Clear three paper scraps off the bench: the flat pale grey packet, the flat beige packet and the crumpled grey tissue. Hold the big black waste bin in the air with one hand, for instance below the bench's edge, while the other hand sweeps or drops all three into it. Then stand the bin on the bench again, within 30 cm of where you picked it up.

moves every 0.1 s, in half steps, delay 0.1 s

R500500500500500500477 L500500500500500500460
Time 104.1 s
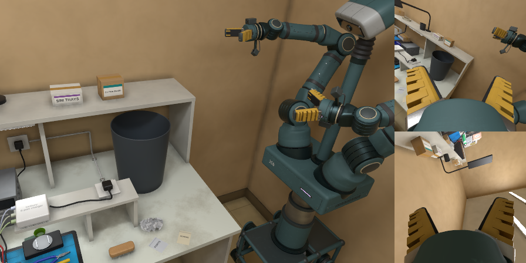C531 R543570567407512464534488407087e671575594 L595598475420507559556475579087e713569462

R487514501497498500500 L488514496499500494460
R468534504491496499500 L469534492497500488460
R443558503485496494500 L445558487492500480500
R426574500480498490500 L432576485490500476500
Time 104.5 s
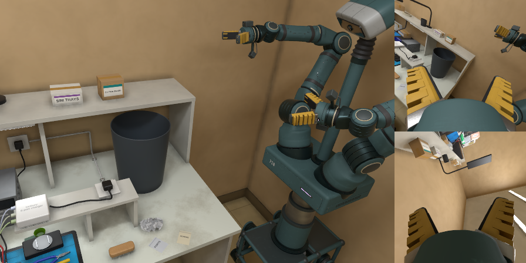C531 R537576568408511462536482408087e664576603 L589604473421515559554473579072e705566459

R421582492478502486500 L431588482490500473463
R425584485476504482500 L436592483489498475500
R431580482476508478500 L439594485489498477500
R435578480476512475500 L442596488489498477500
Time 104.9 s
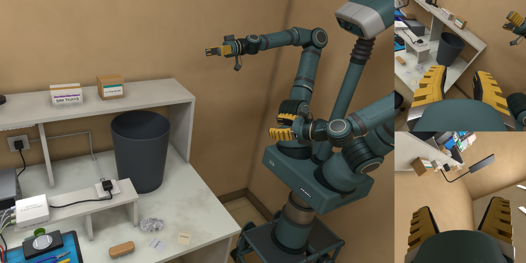C531 R521593565409516461531463412066e642578618 L575624470425533557549469582045e682561452

R442570478477516474500 L445596490489496477500
R452564475477518474500 L448596490488496479500
R458558477480518473500 L451600492487496481500
R460556476480520473500 L451600492489496482500
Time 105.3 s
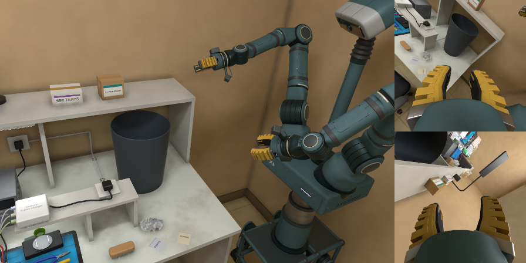C531 R509608559409530470509443418065e626574615 L563647467431551552542469586036e660563446

R465554477480522473500e447464444 L453602493489494482500
R469552478482520474500e453464439 L456600493487494483500
R474550478483522473500e454468437 L459602495486494485500
R474550478483522473500e454472437 L458604494486492485500
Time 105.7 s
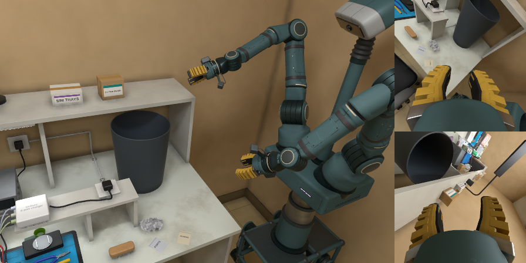C531 R502619555413544479484433427065e615567603 L553669466436563544535472590036e638569442

R475550480484524474500 L455604494486492485500
R477546481483524475500 L458600494486492485500
R481546481484524474500 L459604495483490485500
R482546484484524474500 L459602495485488487500
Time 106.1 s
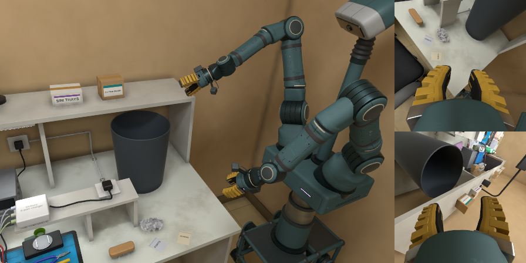C531 R498629550419558488460431440065e606563591 L544691465441574533526478594036e618580443

R483548485483526475500 L458602494485488487500
R485548487485526477500 L456602493483488485500
R486546485485526477500 L454602491483486485500
R487546488485526477500 L454600491482484487500
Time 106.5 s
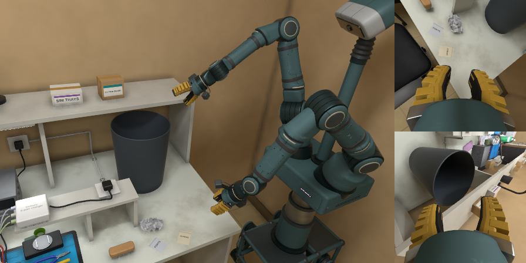C531 R495639547429570495438434458065e598562579 L535713463447582520515486598036e599594452

R488548489485528477500 L453602490482482487500
R489548492485528477500 L451598489482482487500
R491548491485528477500 L457586488484482488500
R492550494485528477500 L461570492485486489500
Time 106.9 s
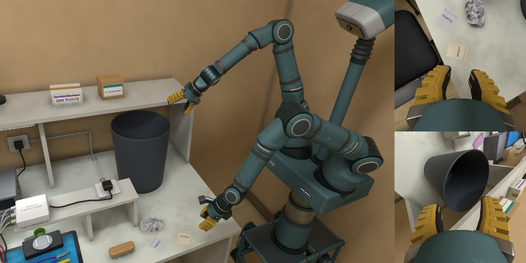C531 R492649546441581500421442479065e589564570 L526732461454589504503497600036e585611465

R491552496486530478500 L475544494490490493500
R492552497485530479500
R495544496487526483500
R498536499491522486500 L500498500
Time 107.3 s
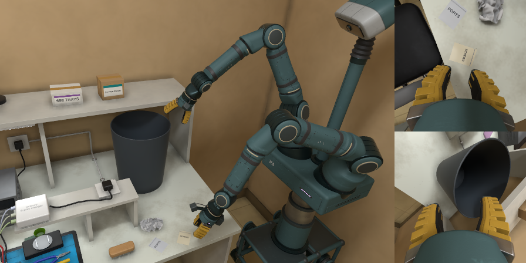C531 R491659545452588502412452499065e581568565 L524736460456590500500500600036e583617468

R497524500494514491500
hold
R500502500
R502498501500500500500
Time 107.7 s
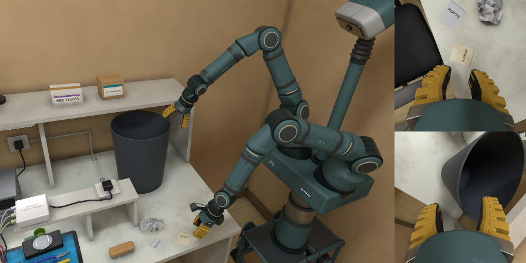C531 R491662545456590503410456506065e578569564 L523736460456590500500500600036e583617468

hold
hold
R493514503
R484534508
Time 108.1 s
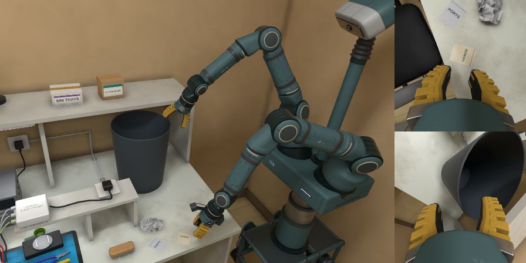C531 R490663545456590503410456506065e577569564 L524736460456590500500500600036e583617468

R477548511500502500500
R480554508e463526493
R485554504e466526493
R489552505e468524486
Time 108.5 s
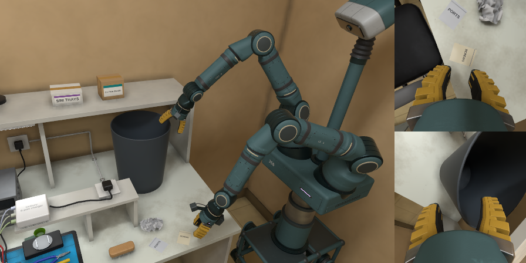C531 R486675547456590504410456506065e570575561 L523736460456590500500500600036e583617468

R489548502
R490542500500500500460
R493530500500502500460
R497516500500502500460
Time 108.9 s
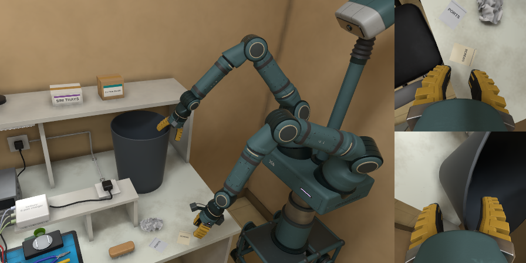C531 R484682547456590504410456507065e564579558 L523736460456590500500500600036e583617469

hold
R502502501500500500460
R502500501500500500470
hold
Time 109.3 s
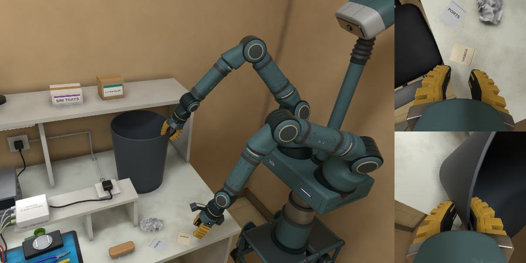C531 R484683547457590504410457507008e564580558 L523736460456590500500500600036e582617468

hold
hold
hold
hold
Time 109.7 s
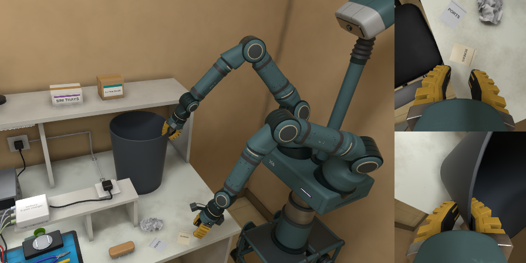C531 R484683547458591504410458507005e564580558 L523736460456590500500500600036e582617468

hold
R498496499
hold
hold
hold
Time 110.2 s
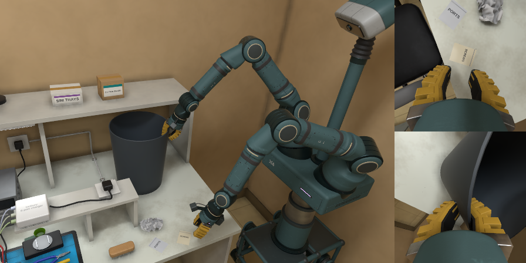C531 R484683547458591504410458507005e564580558 L523736460456590500500500600036e582617468

R514480498
R530466492
R548462485
R557466482
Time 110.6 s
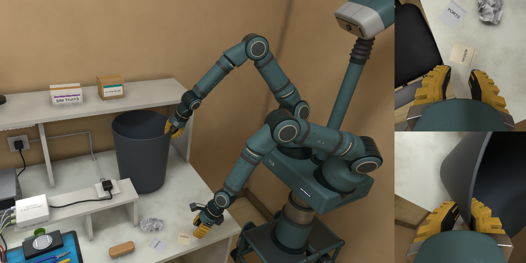C531 R491678545458591504409458507005e569575559 L523736460456590500500500600036e583617468

R563476481
R566482481
R569488481
R567488479
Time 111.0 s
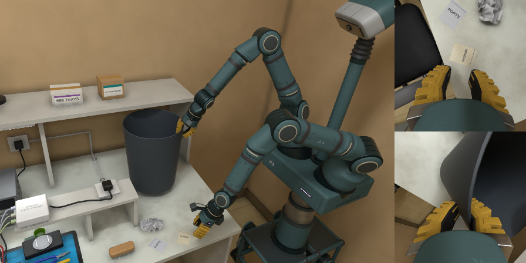C531 R506675541458591504410458507005e579569556 L523736460456590500500500600036e583617468

R567488479
R566486481
R564482480e559476464
R564476480e565476465
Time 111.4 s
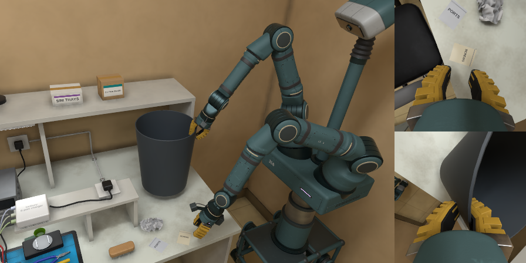C531 R520673537458591504409458507005e589563552 L523736460456590500500500600036e583617468

R559468481e569478481
R556462484e572478493
R548460485e565482505
R539462487e555486516
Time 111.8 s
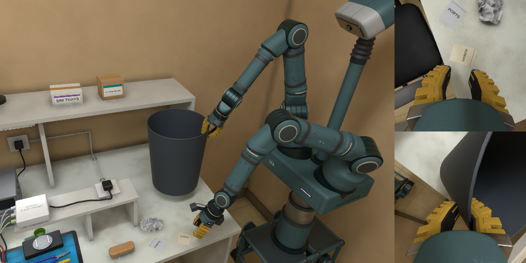C531 R531666534459591504409458507005e602559554 L523736460456590500500500600036e582617468

R521474491
hold
hold
hold
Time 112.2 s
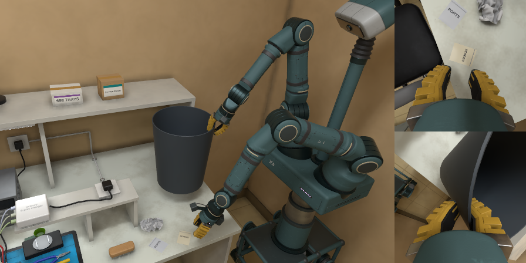C531 R533664533459591504409459507005e605558557 L523736460456590500500500600036e583617468

R498496499500500507500
R500496500500500510500
L490506500
L473520503
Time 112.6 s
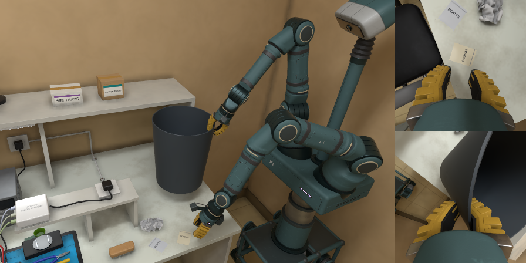C531 R533664533457590504410457507005e606558556 L522737460456590500500500600036e582618468

L456536505
R498498499500500507500 L445544507
L449544505
L463536503
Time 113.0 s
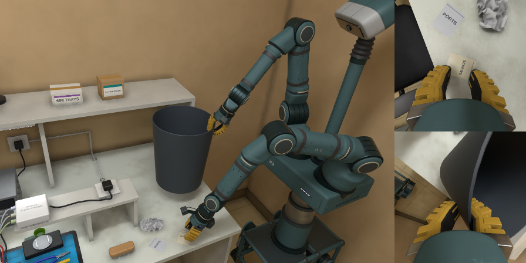C531 R533664533457590503410456507005e607558555 L513745462456590500500500600036e580630463

L478532504
L490528503
L496520502
L502518501
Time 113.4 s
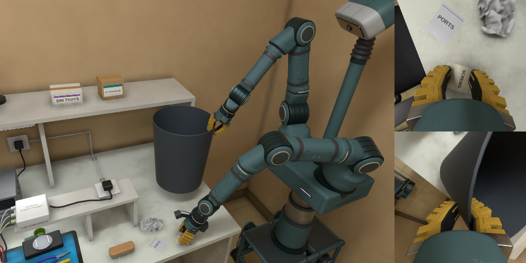C531 R534664534457590503410456507005e606558555 L509749462455589500500500600036e579636462

hold
hold
L503512500501498498490
L503506500501498498490
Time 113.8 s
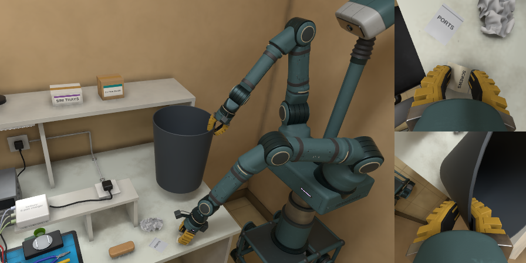C531 R533664534457590504410456507005e606558555 L509749462455589500500500600035e579636462

L503506500500500500490
L502506501500500500490
R498496499 L502506501500500500490
L503506500500500500490
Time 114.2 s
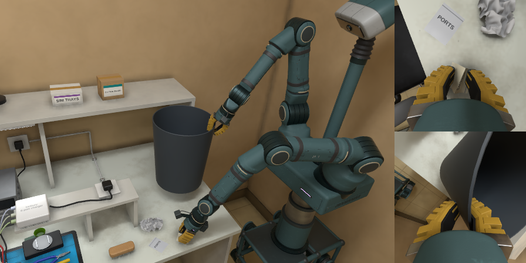C531 R533664533457590503410457507005e607558556 L509749462455589499499500600021e579636463

L503506500500500500490
L503506500501500498492
L503506500501500498493
hold
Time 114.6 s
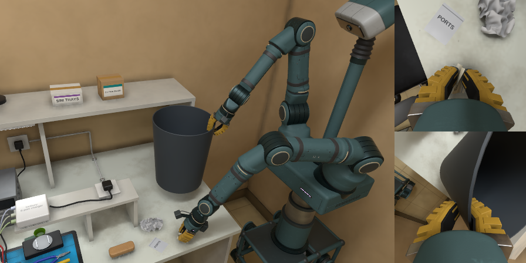C531 R533664533457590504410457507005e606558556 L509749462456590500499500600007e579636462

hold
L500474503
L499440504500502500500
L497404508499504502500
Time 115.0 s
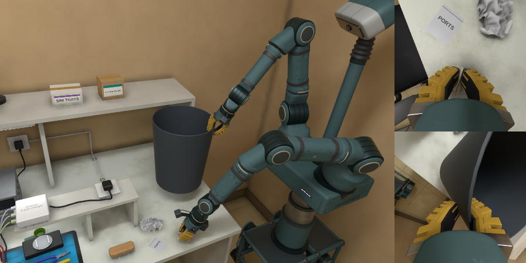C531 R533664533457590504410457507005e606558556 L509741462456590500500500600005e580631461

L499390509497504500500
R500496500500500507500 L496384512497504500500
L497382510498504499500
L498384513500506500500e537424480
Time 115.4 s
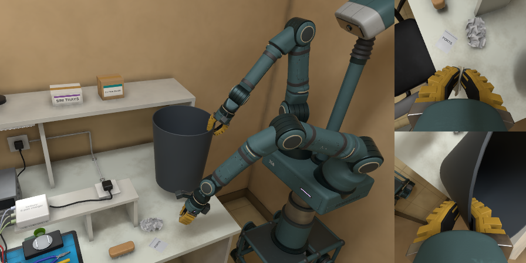C531 R533664534456590503410456507005e607558555 L508719465455589500503502600005e586613458

L498386513500506500500e539430484
R498496499 L497382518500506500500e542434483
L500386517498504499500e541442481
L499386519497506500500e539448484
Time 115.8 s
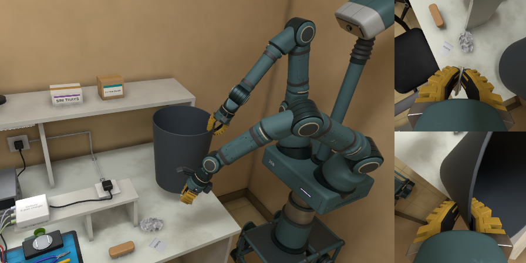C531 R533664534456590503410456507005e607558555 L508695468455589501507502600005e595599455

L496386522499508502500e537454490
L497388528500508500500e535458496
L496388532500508500500
L497392535500508500500
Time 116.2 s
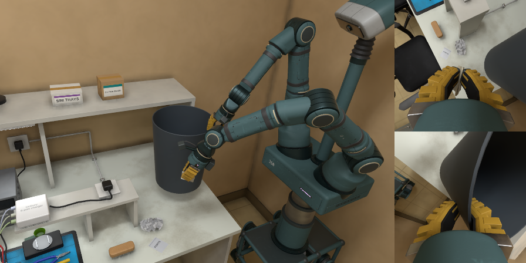C531 R533664533456590503410456507005e607558556 L507671473455589503512503599005e602589454

L498394540500510500500
L495398551500512500500
L494402562502514501500
L492416576502516501500
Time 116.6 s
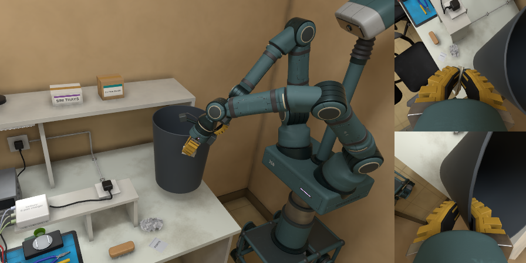C531 R533664533456590503410456507005e607558556 L506647486455589508522503598005e606584456

L490432589502516501500
L488462602502516501500e479504549
L484484610503518502500e471512553
L482510613503518502500e466524554
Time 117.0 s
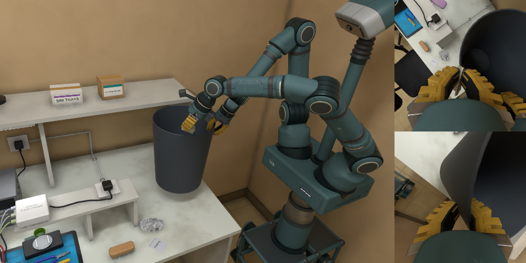C531 R533664533456590503410456507005e607557555 L503640507455588515534502594005e602585465

L481526607505516504500
L484534587503512502500
L487530565503510502500
L494518535
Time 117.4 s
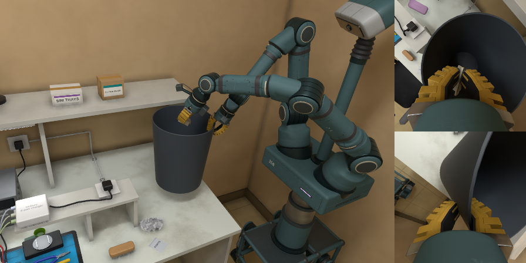C531 R533664534456590503410456507005e607558555 L500646523456588520541500591005e595592474

L499506512
hold
hold
L501500498500500500540
L501500498500500500540
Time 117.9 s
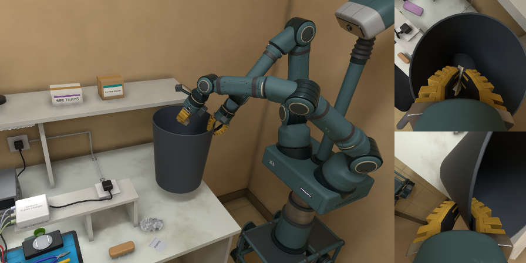C531 R533664533456590503410456507005e607558555 L499647525456587520542500591005e595592475

L503498500500500500540
L502498501500500500540
L502500501500500500518
L500500500
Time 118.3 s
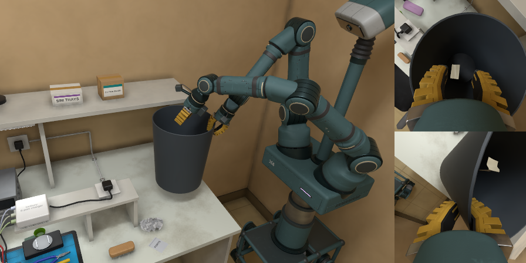C531 R533664533456590503410456507005e607558555 L500647525456587520542500591046e595592475

hold
hold
hold
hold
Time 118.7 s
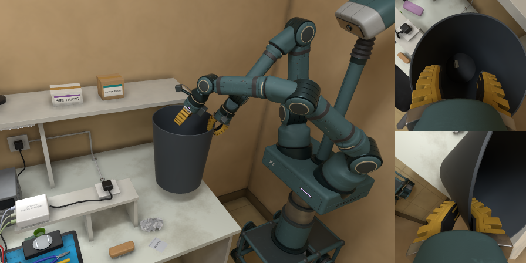C531 R533664533456590503410456507005e607558555 L500647525456587520542500591061e595592475

L500484473503496500473
L498470442504492498500
L497464412506488499500e512492442
L494470396507486497500
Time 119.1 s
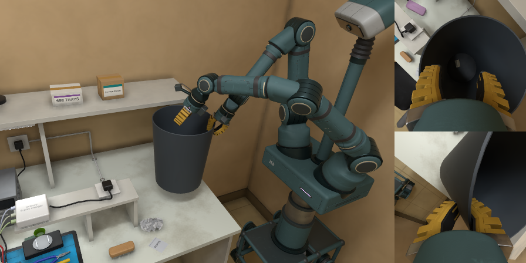C531 R533664533456590503410456507005e607558555 L499642515455587520537498593041e597591468

L491486387507484497500
L490508389505482496500
L492536395504480498500
L491558404504482498500
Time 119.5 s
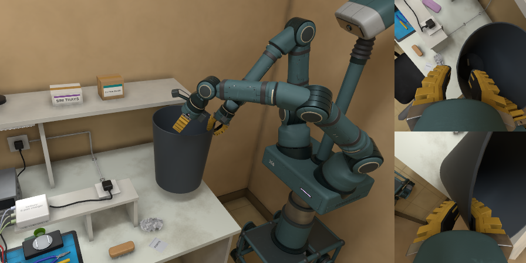C531 R533664533456590503410456507005e607558555 L497643491454587518525493597036e599592456

L490576419501484498500
L490590429500484497500
L492598440498486499500
L492600447499486502500e484532488
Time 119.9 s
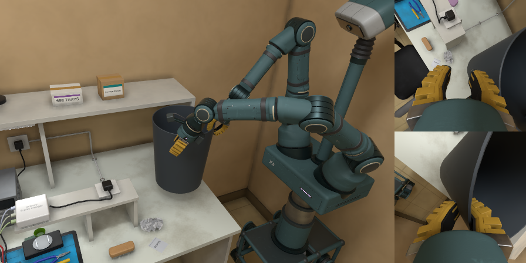C531 R533664533456590503410456507005e607558555 L495661476454588513514492599036e597598449

L492604453499488502500e480534493
L493604458497488500500
L495610459496490499500
L495608462497490500500
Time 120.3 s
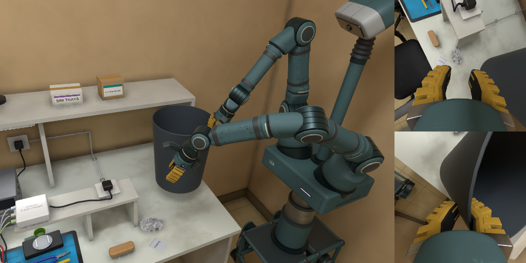C531 R533664533456590503410456507005e607557555 L494684467453588508506494600036e593607448

L495610462497490500500
L495606466496490502500
L495608469496492502500
L497610470496492502500
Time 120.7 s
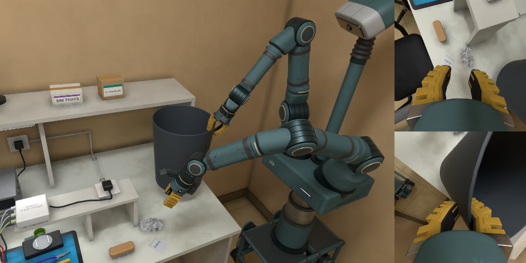C531 R533664533456590503410456507005e607557555 L493704460452588503500496600036e587620448

L496608468494492501500e475570517
L497604470494492501500e476574520
L498590476496494502500e482568514
L498572479496494502500
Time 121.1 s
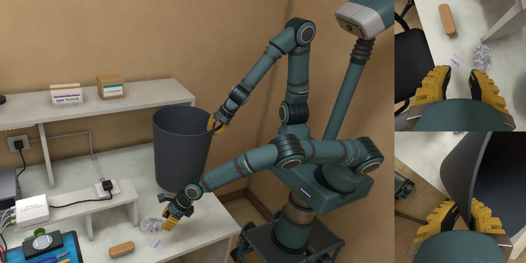C531 R533664533456590503410456507005e607558556 L492727454452588498494499600036e583635451

L498536489
hold
hold
hold
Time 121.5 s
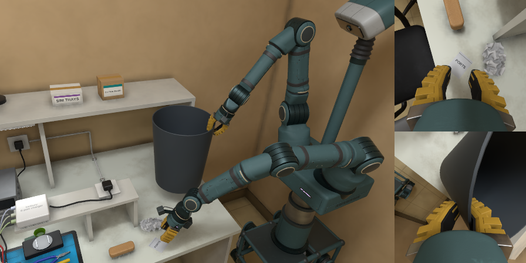C531 R533664534456590503410456507005e607558556 L492734452451587496492500600036e582639452

L483522500
L466546500
L461558499
L466554500
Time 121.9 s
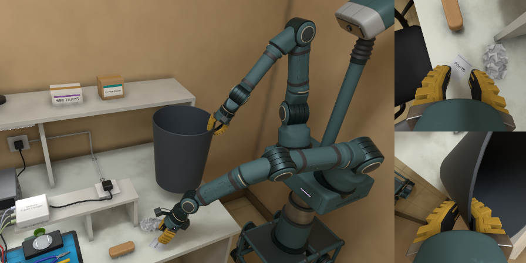C531 R533664533456590503410456507005e607558556 L486741452452587496492500600036e581653453

L480544500
L491534499500500500464
L497520498
L500512500
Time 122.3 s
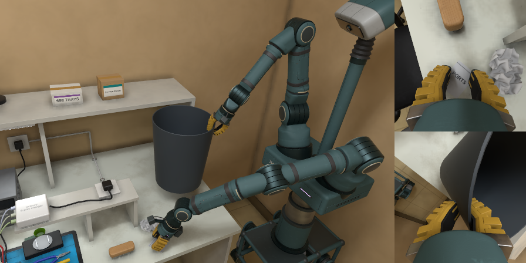C531 R533664533456590503410456507005e607558556 L483749451452587496492500600034e582667458

hold
hold
L500506503
hold
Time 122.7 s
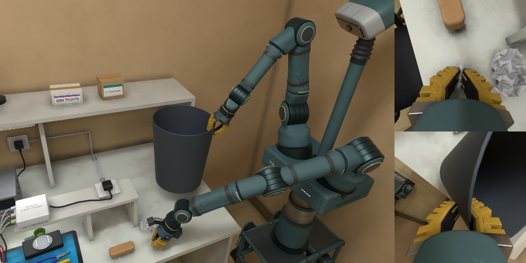C531 R533664533456590503410456507005e607558556 L483749451452587496492501600000e582668458

hold
hold
L501478508502502501500
L504446515
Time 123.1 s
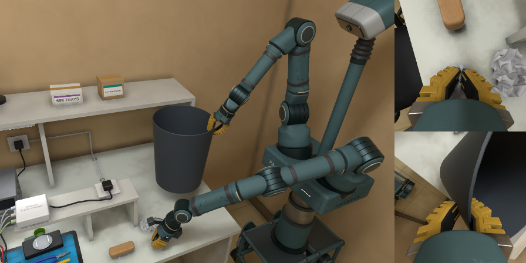C531 R533664533456590503410456507005e607558556 L483746452451587497493500600000e582666457

L503410517499504502500
L506398522499506502500
L505392524500506500500e503390492
L505394524500506500500e507400497
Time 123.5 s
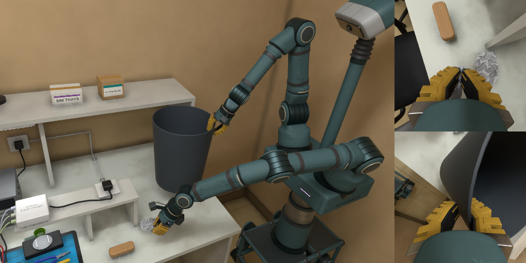C531 R533664533456590503410456507005e607558556 L484725457450587498497500600000e581643454

L504388522500508500500e512406497
L505392524500508500500
L504392525500506500500
L506394526500506500500
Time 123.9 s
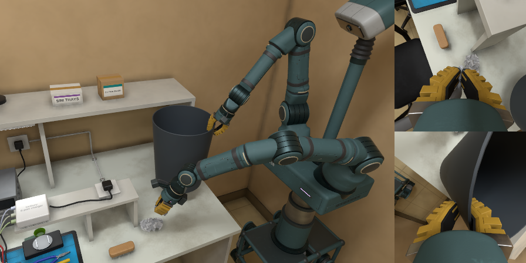C531 R533664533456590503410456507005e607558556 L485702462450586500501501600000e584624453

L504392528500508500500
L504394528500508500500
L505394531499508502500
L506396532499508502500
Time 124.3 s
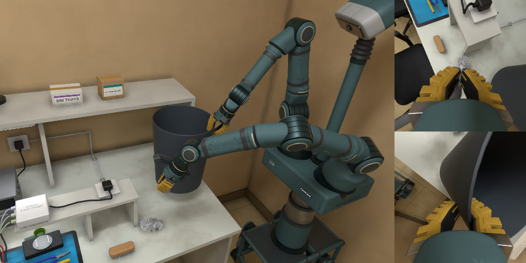C531 R533664533456590503410456507005e607558556 L486680468449586502507502600000e589611453

L507396535500508500500e521448512
L507398537500508500500
L509398546500510500500
L510404551500510500500
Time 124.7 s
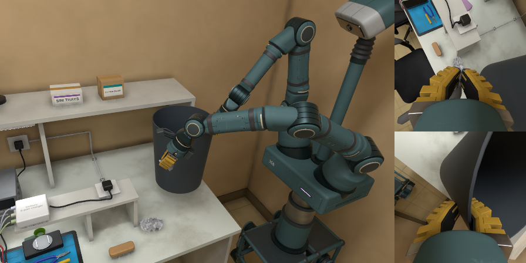C531 R533664533456590503410456507005e607557555 L487661475449586505512502599000e593601456

L513408561500512500500
L515418568500512497500
L517434579500512497500
L520448591501512498500
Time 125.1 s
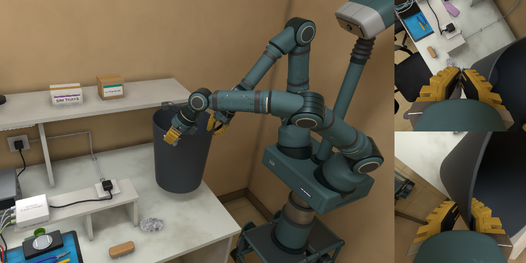C531 R533664533456590503410456507005e607557555 L490644490451587509521502598000e595595462

L523472601501512498500
L525492605501512498500
L524514604501512498500e496496549
L523528601501512498500
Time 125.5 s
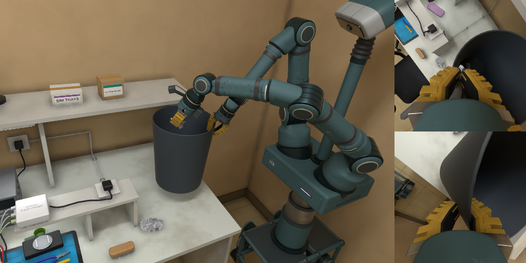C531 R533664533456590504410456507005e607558555 L495642514453587515530500595000e595593470

L520532584500508497500
L514524559501504498500
L508514530
L503506510500502500500
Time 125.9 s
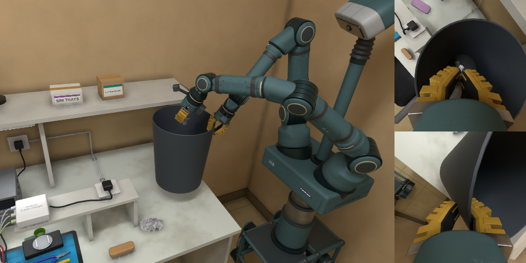C531 R533664533456590503410456507005e607558556 L498647525454587516533500594000e594594477

hold
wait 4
L501498498
hold
hold
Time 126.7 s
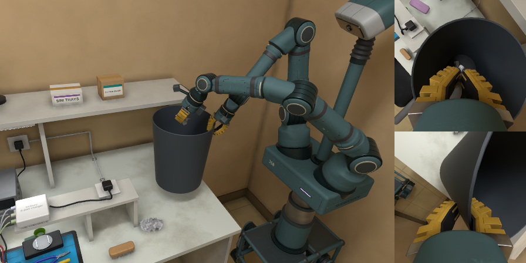C531 R533664533456590503410456507005e607558556 L498647524454588516534500594000e594594477

L503500500
hold
L500500500500500500540
L500500500500500500540
L502500501500500500540
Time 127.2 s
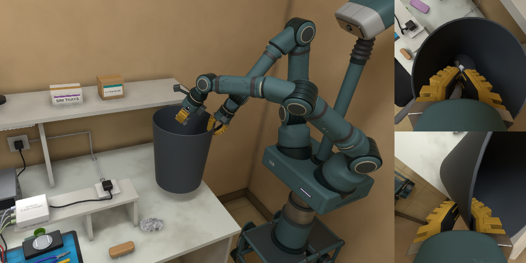C531 R533664533456590503410456507005e607558556 L498647524454588516534500594000e594594477

L502498501500500500540
L500498500500500500540
L500500500500500500526
hold
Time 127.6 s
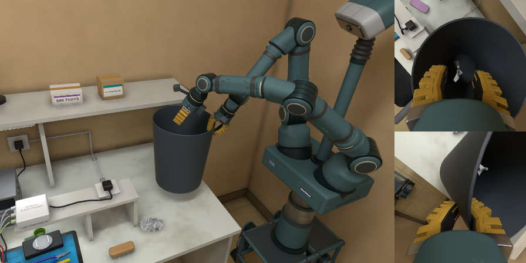C531 R533664533456590503410456507005e607558556 L498647525454588516534500594057e594594477

hold
hold
hold
hold
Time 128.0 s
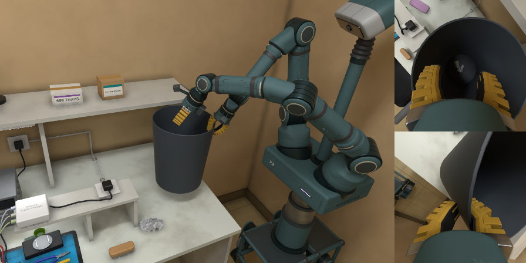C531 R533664533456590503410456507005e607558556 L498647525454588516534500594062e594594477

hold
hold
L493488475502498501512
L486476448503496502500
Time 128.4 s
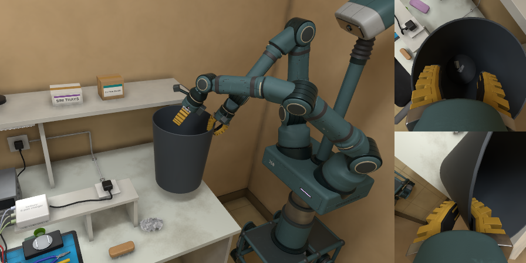C531 R533664534456590503410456507005e607558556 L497646523454587516533500594062e594594476

L477470419503494502500
L473472408503492502500
L467482399505490504500
L468496398505488504500
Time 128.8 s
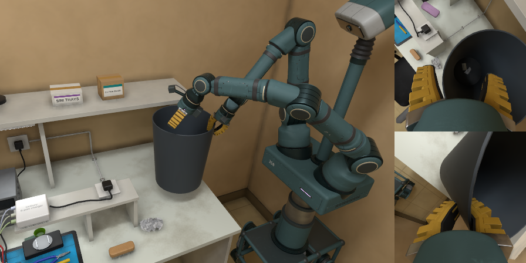C531 R533664534456590503410456507005e607558556 L491641504451586516528498596075e594595467

L471526407505484504500
L472552416504482505500
L480580436502482504500
L486594455500482503500e489520492
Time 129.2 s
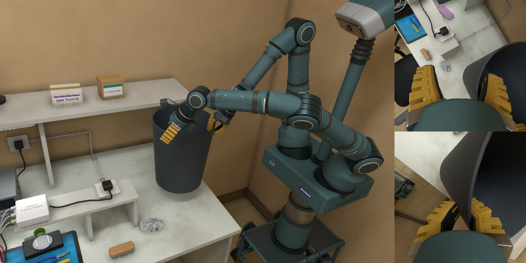C531 R533664533456590503410456507005e607558556 L486653486447584512515495599076e593600459

L491602469499482502500
L495606476499484502500
L497608483499486502500
L501606486499488502500
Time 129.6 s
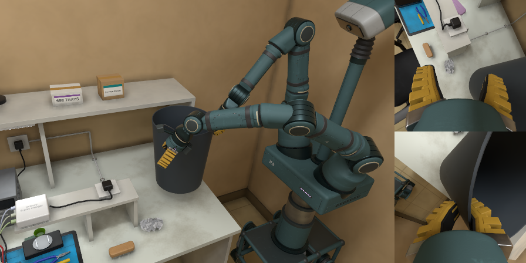C531 R533664533456590503411456507005e607558555 L484675481446584505503496600075e589606460

L503604490497488500500
L502608494497488500500
L501606496496488502500e475542534
L502606494499490502500e476546537
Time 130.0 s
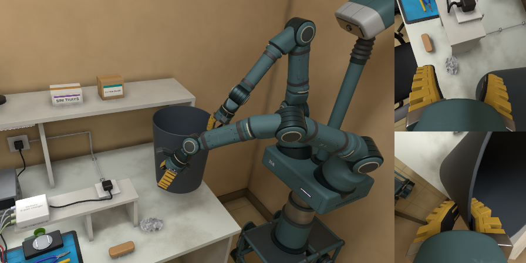C531 R533664534456590503410456508005e607558555 L485695480445584500496498600075e584614465

L503606492499490502500
L505610494497490500500
L504608495497490500500
L504604495497490500500
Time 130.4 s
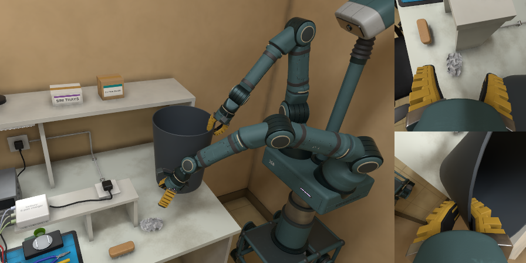C531 R533664533456590503410456507005e607557555 L485718478445583495489499599075e579627472

L504586495497492500500
L505568496497494500500
L504536498
hold
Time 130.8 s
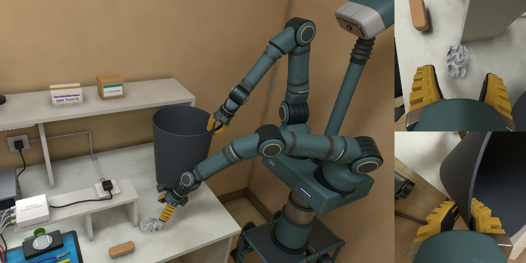C531 R533664533456590503410456507005e607557555 L486733478445583491485500599075e577638476

L500498500
hold
L497504500
L486524495
L474544488
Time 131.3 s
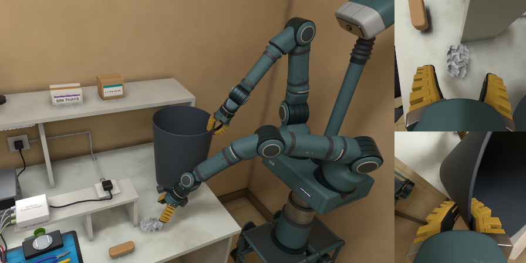C531 R533664533456590503410456507005e607557555 L485733478445583491485500599075e577641476

L471556486
L474552488
L486544492
L494532495500500503460
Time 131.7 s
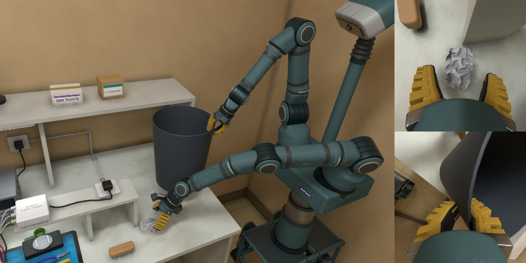C531 R533664533456590503410456507005e607558555 L480744475446583491485500599075e578660473

L498520499500500503460
L500510500500500500460
L500502500500500500460
L500500500500500500460
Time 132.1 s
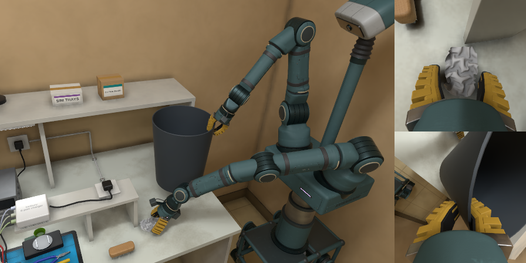C531 R533664533456590503410456507005e607557555 L479748475445583491485500599037e579665474

L500500500500500500490
L500500500500500500490
L500500500500500500490
L500498500500500500490
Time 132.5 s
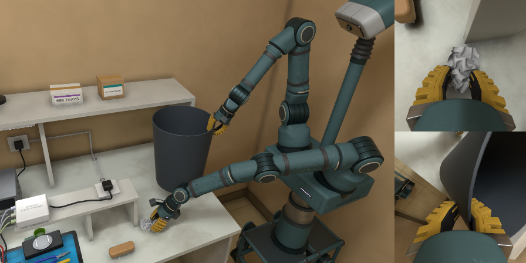C531 R533664533456590503410456507005e607557555 L479748475445583491485500599028e579665474

L502498501500500500490
L500498500500500500490
L500500500500500500490
L501500498500500500490
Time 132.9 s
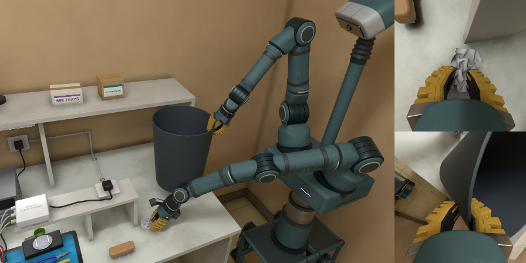C531 R533664533456590503410456507005e607557555 L479748475445583491485500599017e579665474

L502500501500500500492
L500498500500500500494
hold
hold
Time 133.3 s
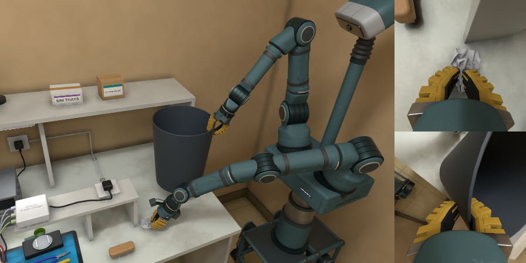C531 R533664533456590503410456507005e607557555 L479748475445583491485500599003e579665474

L504470501
L507436500500502503500
L508406499500504503500e490378490
L510392500500506500500
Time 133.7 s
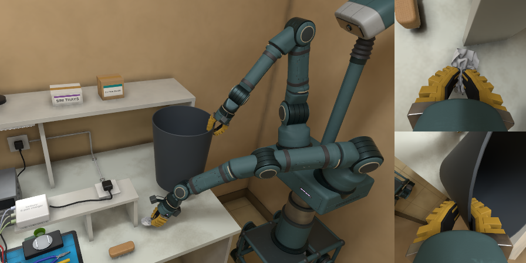C531 R533664533456590503410456507005e606557555 L480737475444582492486500599003e577649472

L507386500500506500500
L509388501500506500500
L508386503499506502500
L506384505500506500500
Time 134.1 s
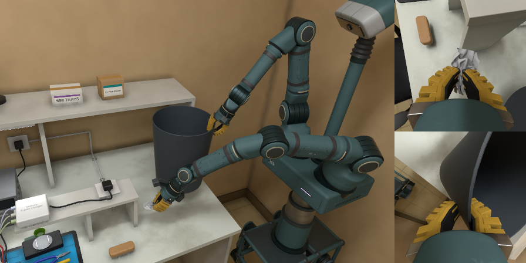C531 R533664533456590503410456507005e606557555 L482713475443582494490500600003e580627469

L505384506500506500500
L504386505500506500500e527432483
L504388508500508500500e528438486
L503386512500508500500
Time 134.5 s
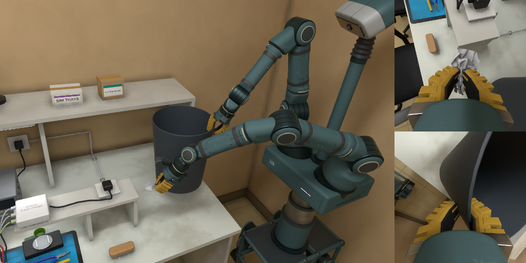C531 R533664534456590504410456507005e607558555 L483689476442582497495500600003e585611465

L502388514500508500500
L503388517500508500500
L504390522498508499500
L505392531500510497500
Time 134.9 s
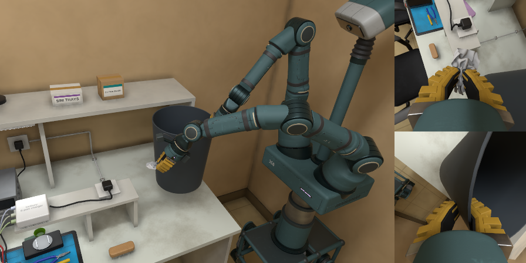C531 R533664533456590503410456507005e607558555 L483666480443582500500501600003e591602463

L507394542500512497500
L509400549500512497500
L515414568500514497500
L522430582499516494500e507478537
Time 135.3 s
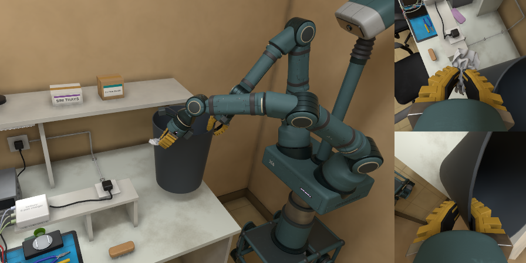C531 R533664533456590503410456507005e607558555 L485645491444583505510501600003e593596466

L528462597499518492500e505484544
L532486602499518494500
L536514603499518494500
L538526597499516494500
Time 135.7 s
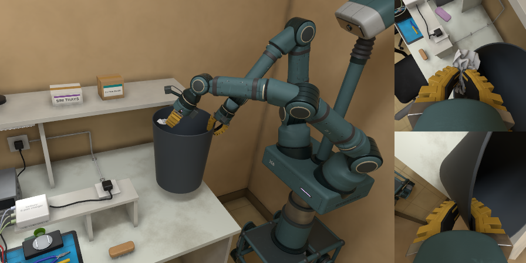C531 R533664533456590503410456507005e607557555 L492641512449586511522501597003e594593474

L533532581499514494500
L526528563501510496500
L515518533
L507506510501502498500
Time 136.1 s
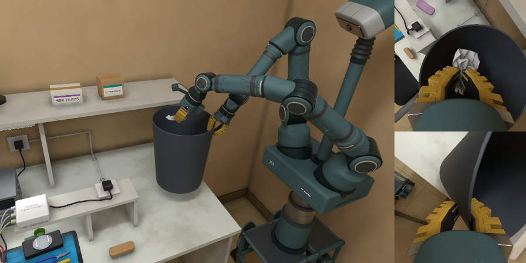C531 R533664534456590503410456507005e607557555 L497647525453587514529500596003e594594479

hold
hold
hold
L500498500500500500540
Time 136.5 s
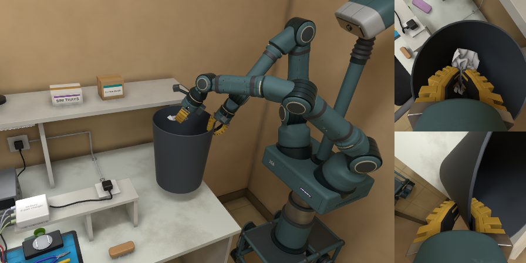C531 R533664533456590503410456507005e607557555 L497647525453587515530500595003e594594478

L500498500500500500540
L500500500500500500540
L500500500500500500540
L500500500500500500522
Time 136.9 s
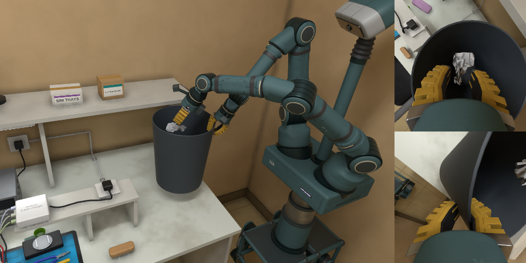C531 R533664533456590503410456507005e607557555 L497647525453587515530500595046e594594478

hold
hold
hold
hold
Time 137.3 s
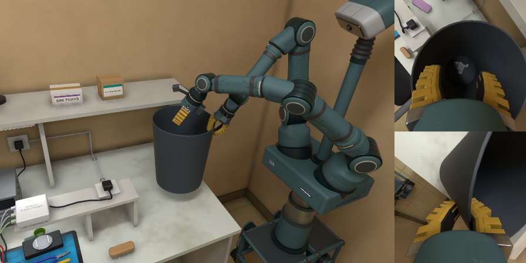C531 R533664533456590503410456507005e607557555 L497647525454587515530500595061e593594478

hold
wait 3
R498520499 L516496475
R498544499 L532492446
R501558498 L544488419
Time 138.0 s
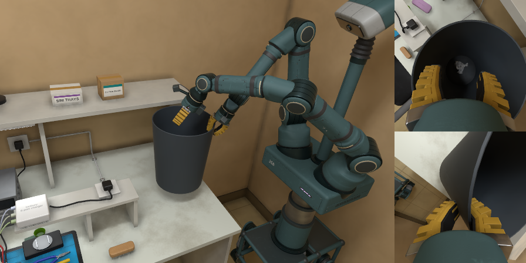C531 R533669534456590503410456508005e604559549 L500646520453587515530500595061e596590474

R502558497 L551490406e554452433
R502546501 L556488402
R502532501 L554488406
R500522500 L545490421
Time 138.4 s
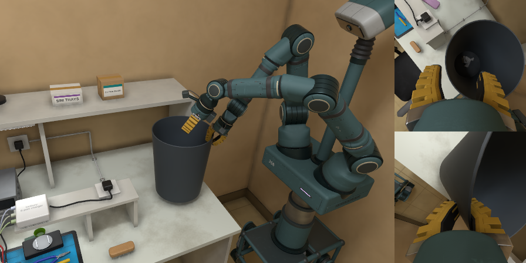C531 R533679533456590503410456508005e599564533 L510644503453587515530500595061e608581459

R500520500 L532494442
R499510502 L517496470
hold
L502500501
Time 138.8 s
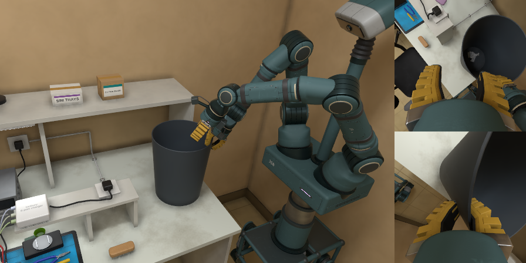C531 R533683533456590503410456507005e597566528 L515643492453587515530500595061e613579454

hold
R501496498 L501500498
R500500500500500500540
R500500500500500500540
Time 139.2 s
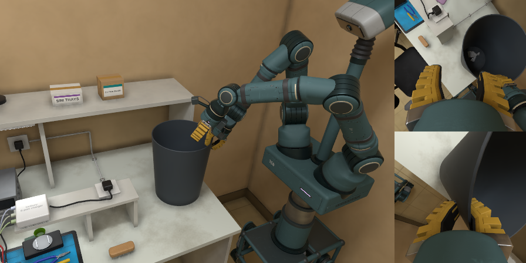C531 R533683533457590503410457507005e597566530 L515643492454587515530500595061e613579454

R499498502500500503540
R501498498499500504540
R501500498500500503540
R500500500502500501518
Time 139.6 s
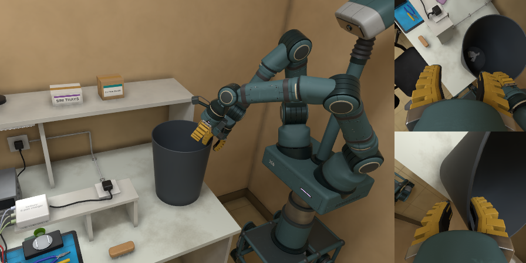C531 R533683533457590503410456507062e597566529 L516643492454587515530500595061e613579454

hold
hold
R503486500
R508460499
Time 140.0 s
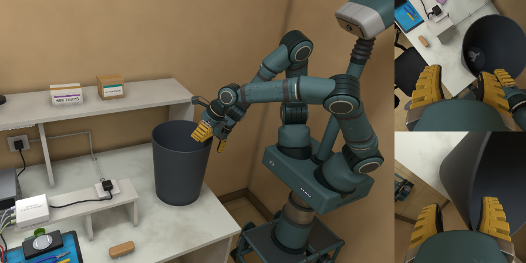C531 R533682533456590504410456507066e598565529 L515643492454587515530500595061e613579454

R513434499e546460586
R516418499e558460601
R513416499
R507422497500500500500e542480609
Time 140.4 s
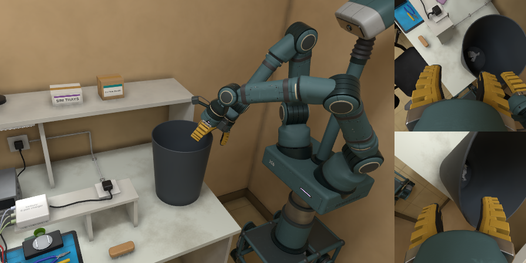C531 R536668533456590504410456507066e609558550 L516643492454587515530500595061e613579454

R503430500e531490594
R502434501e529496576
R500436500e528498553
R500452500e524500532
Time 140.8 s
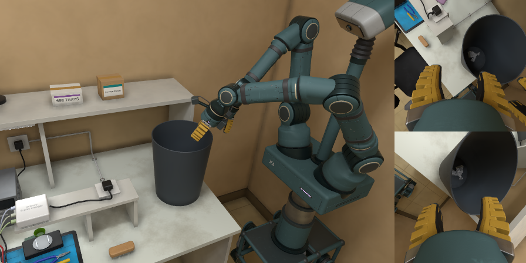C531 R536654533457590503410456507066e615556567 L515643493454587515530500595061e613579454

R498476499e512500514
Re503500502
hold
hold
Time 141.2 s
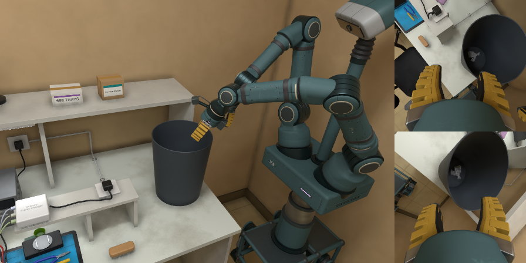C531 R536649533456590504410456507066e616556568 L515643492454587515530500595061e613579454

hold
hold
R500500500
hold
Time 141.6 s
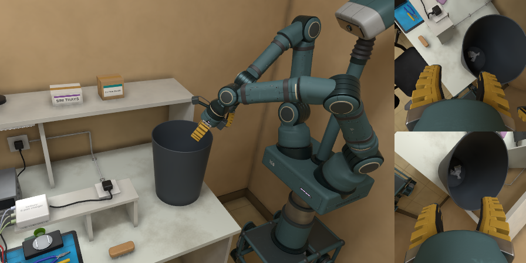C531 R536649533456590504410456507066e616556568 L515643492454587515530500595061e613579454

hold
hold
hold
hold
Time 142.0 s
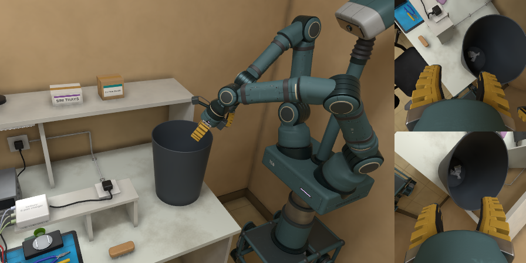C531 R536649533456590504410456507066e616556568 L515643492454587515530500595061e613579454

done
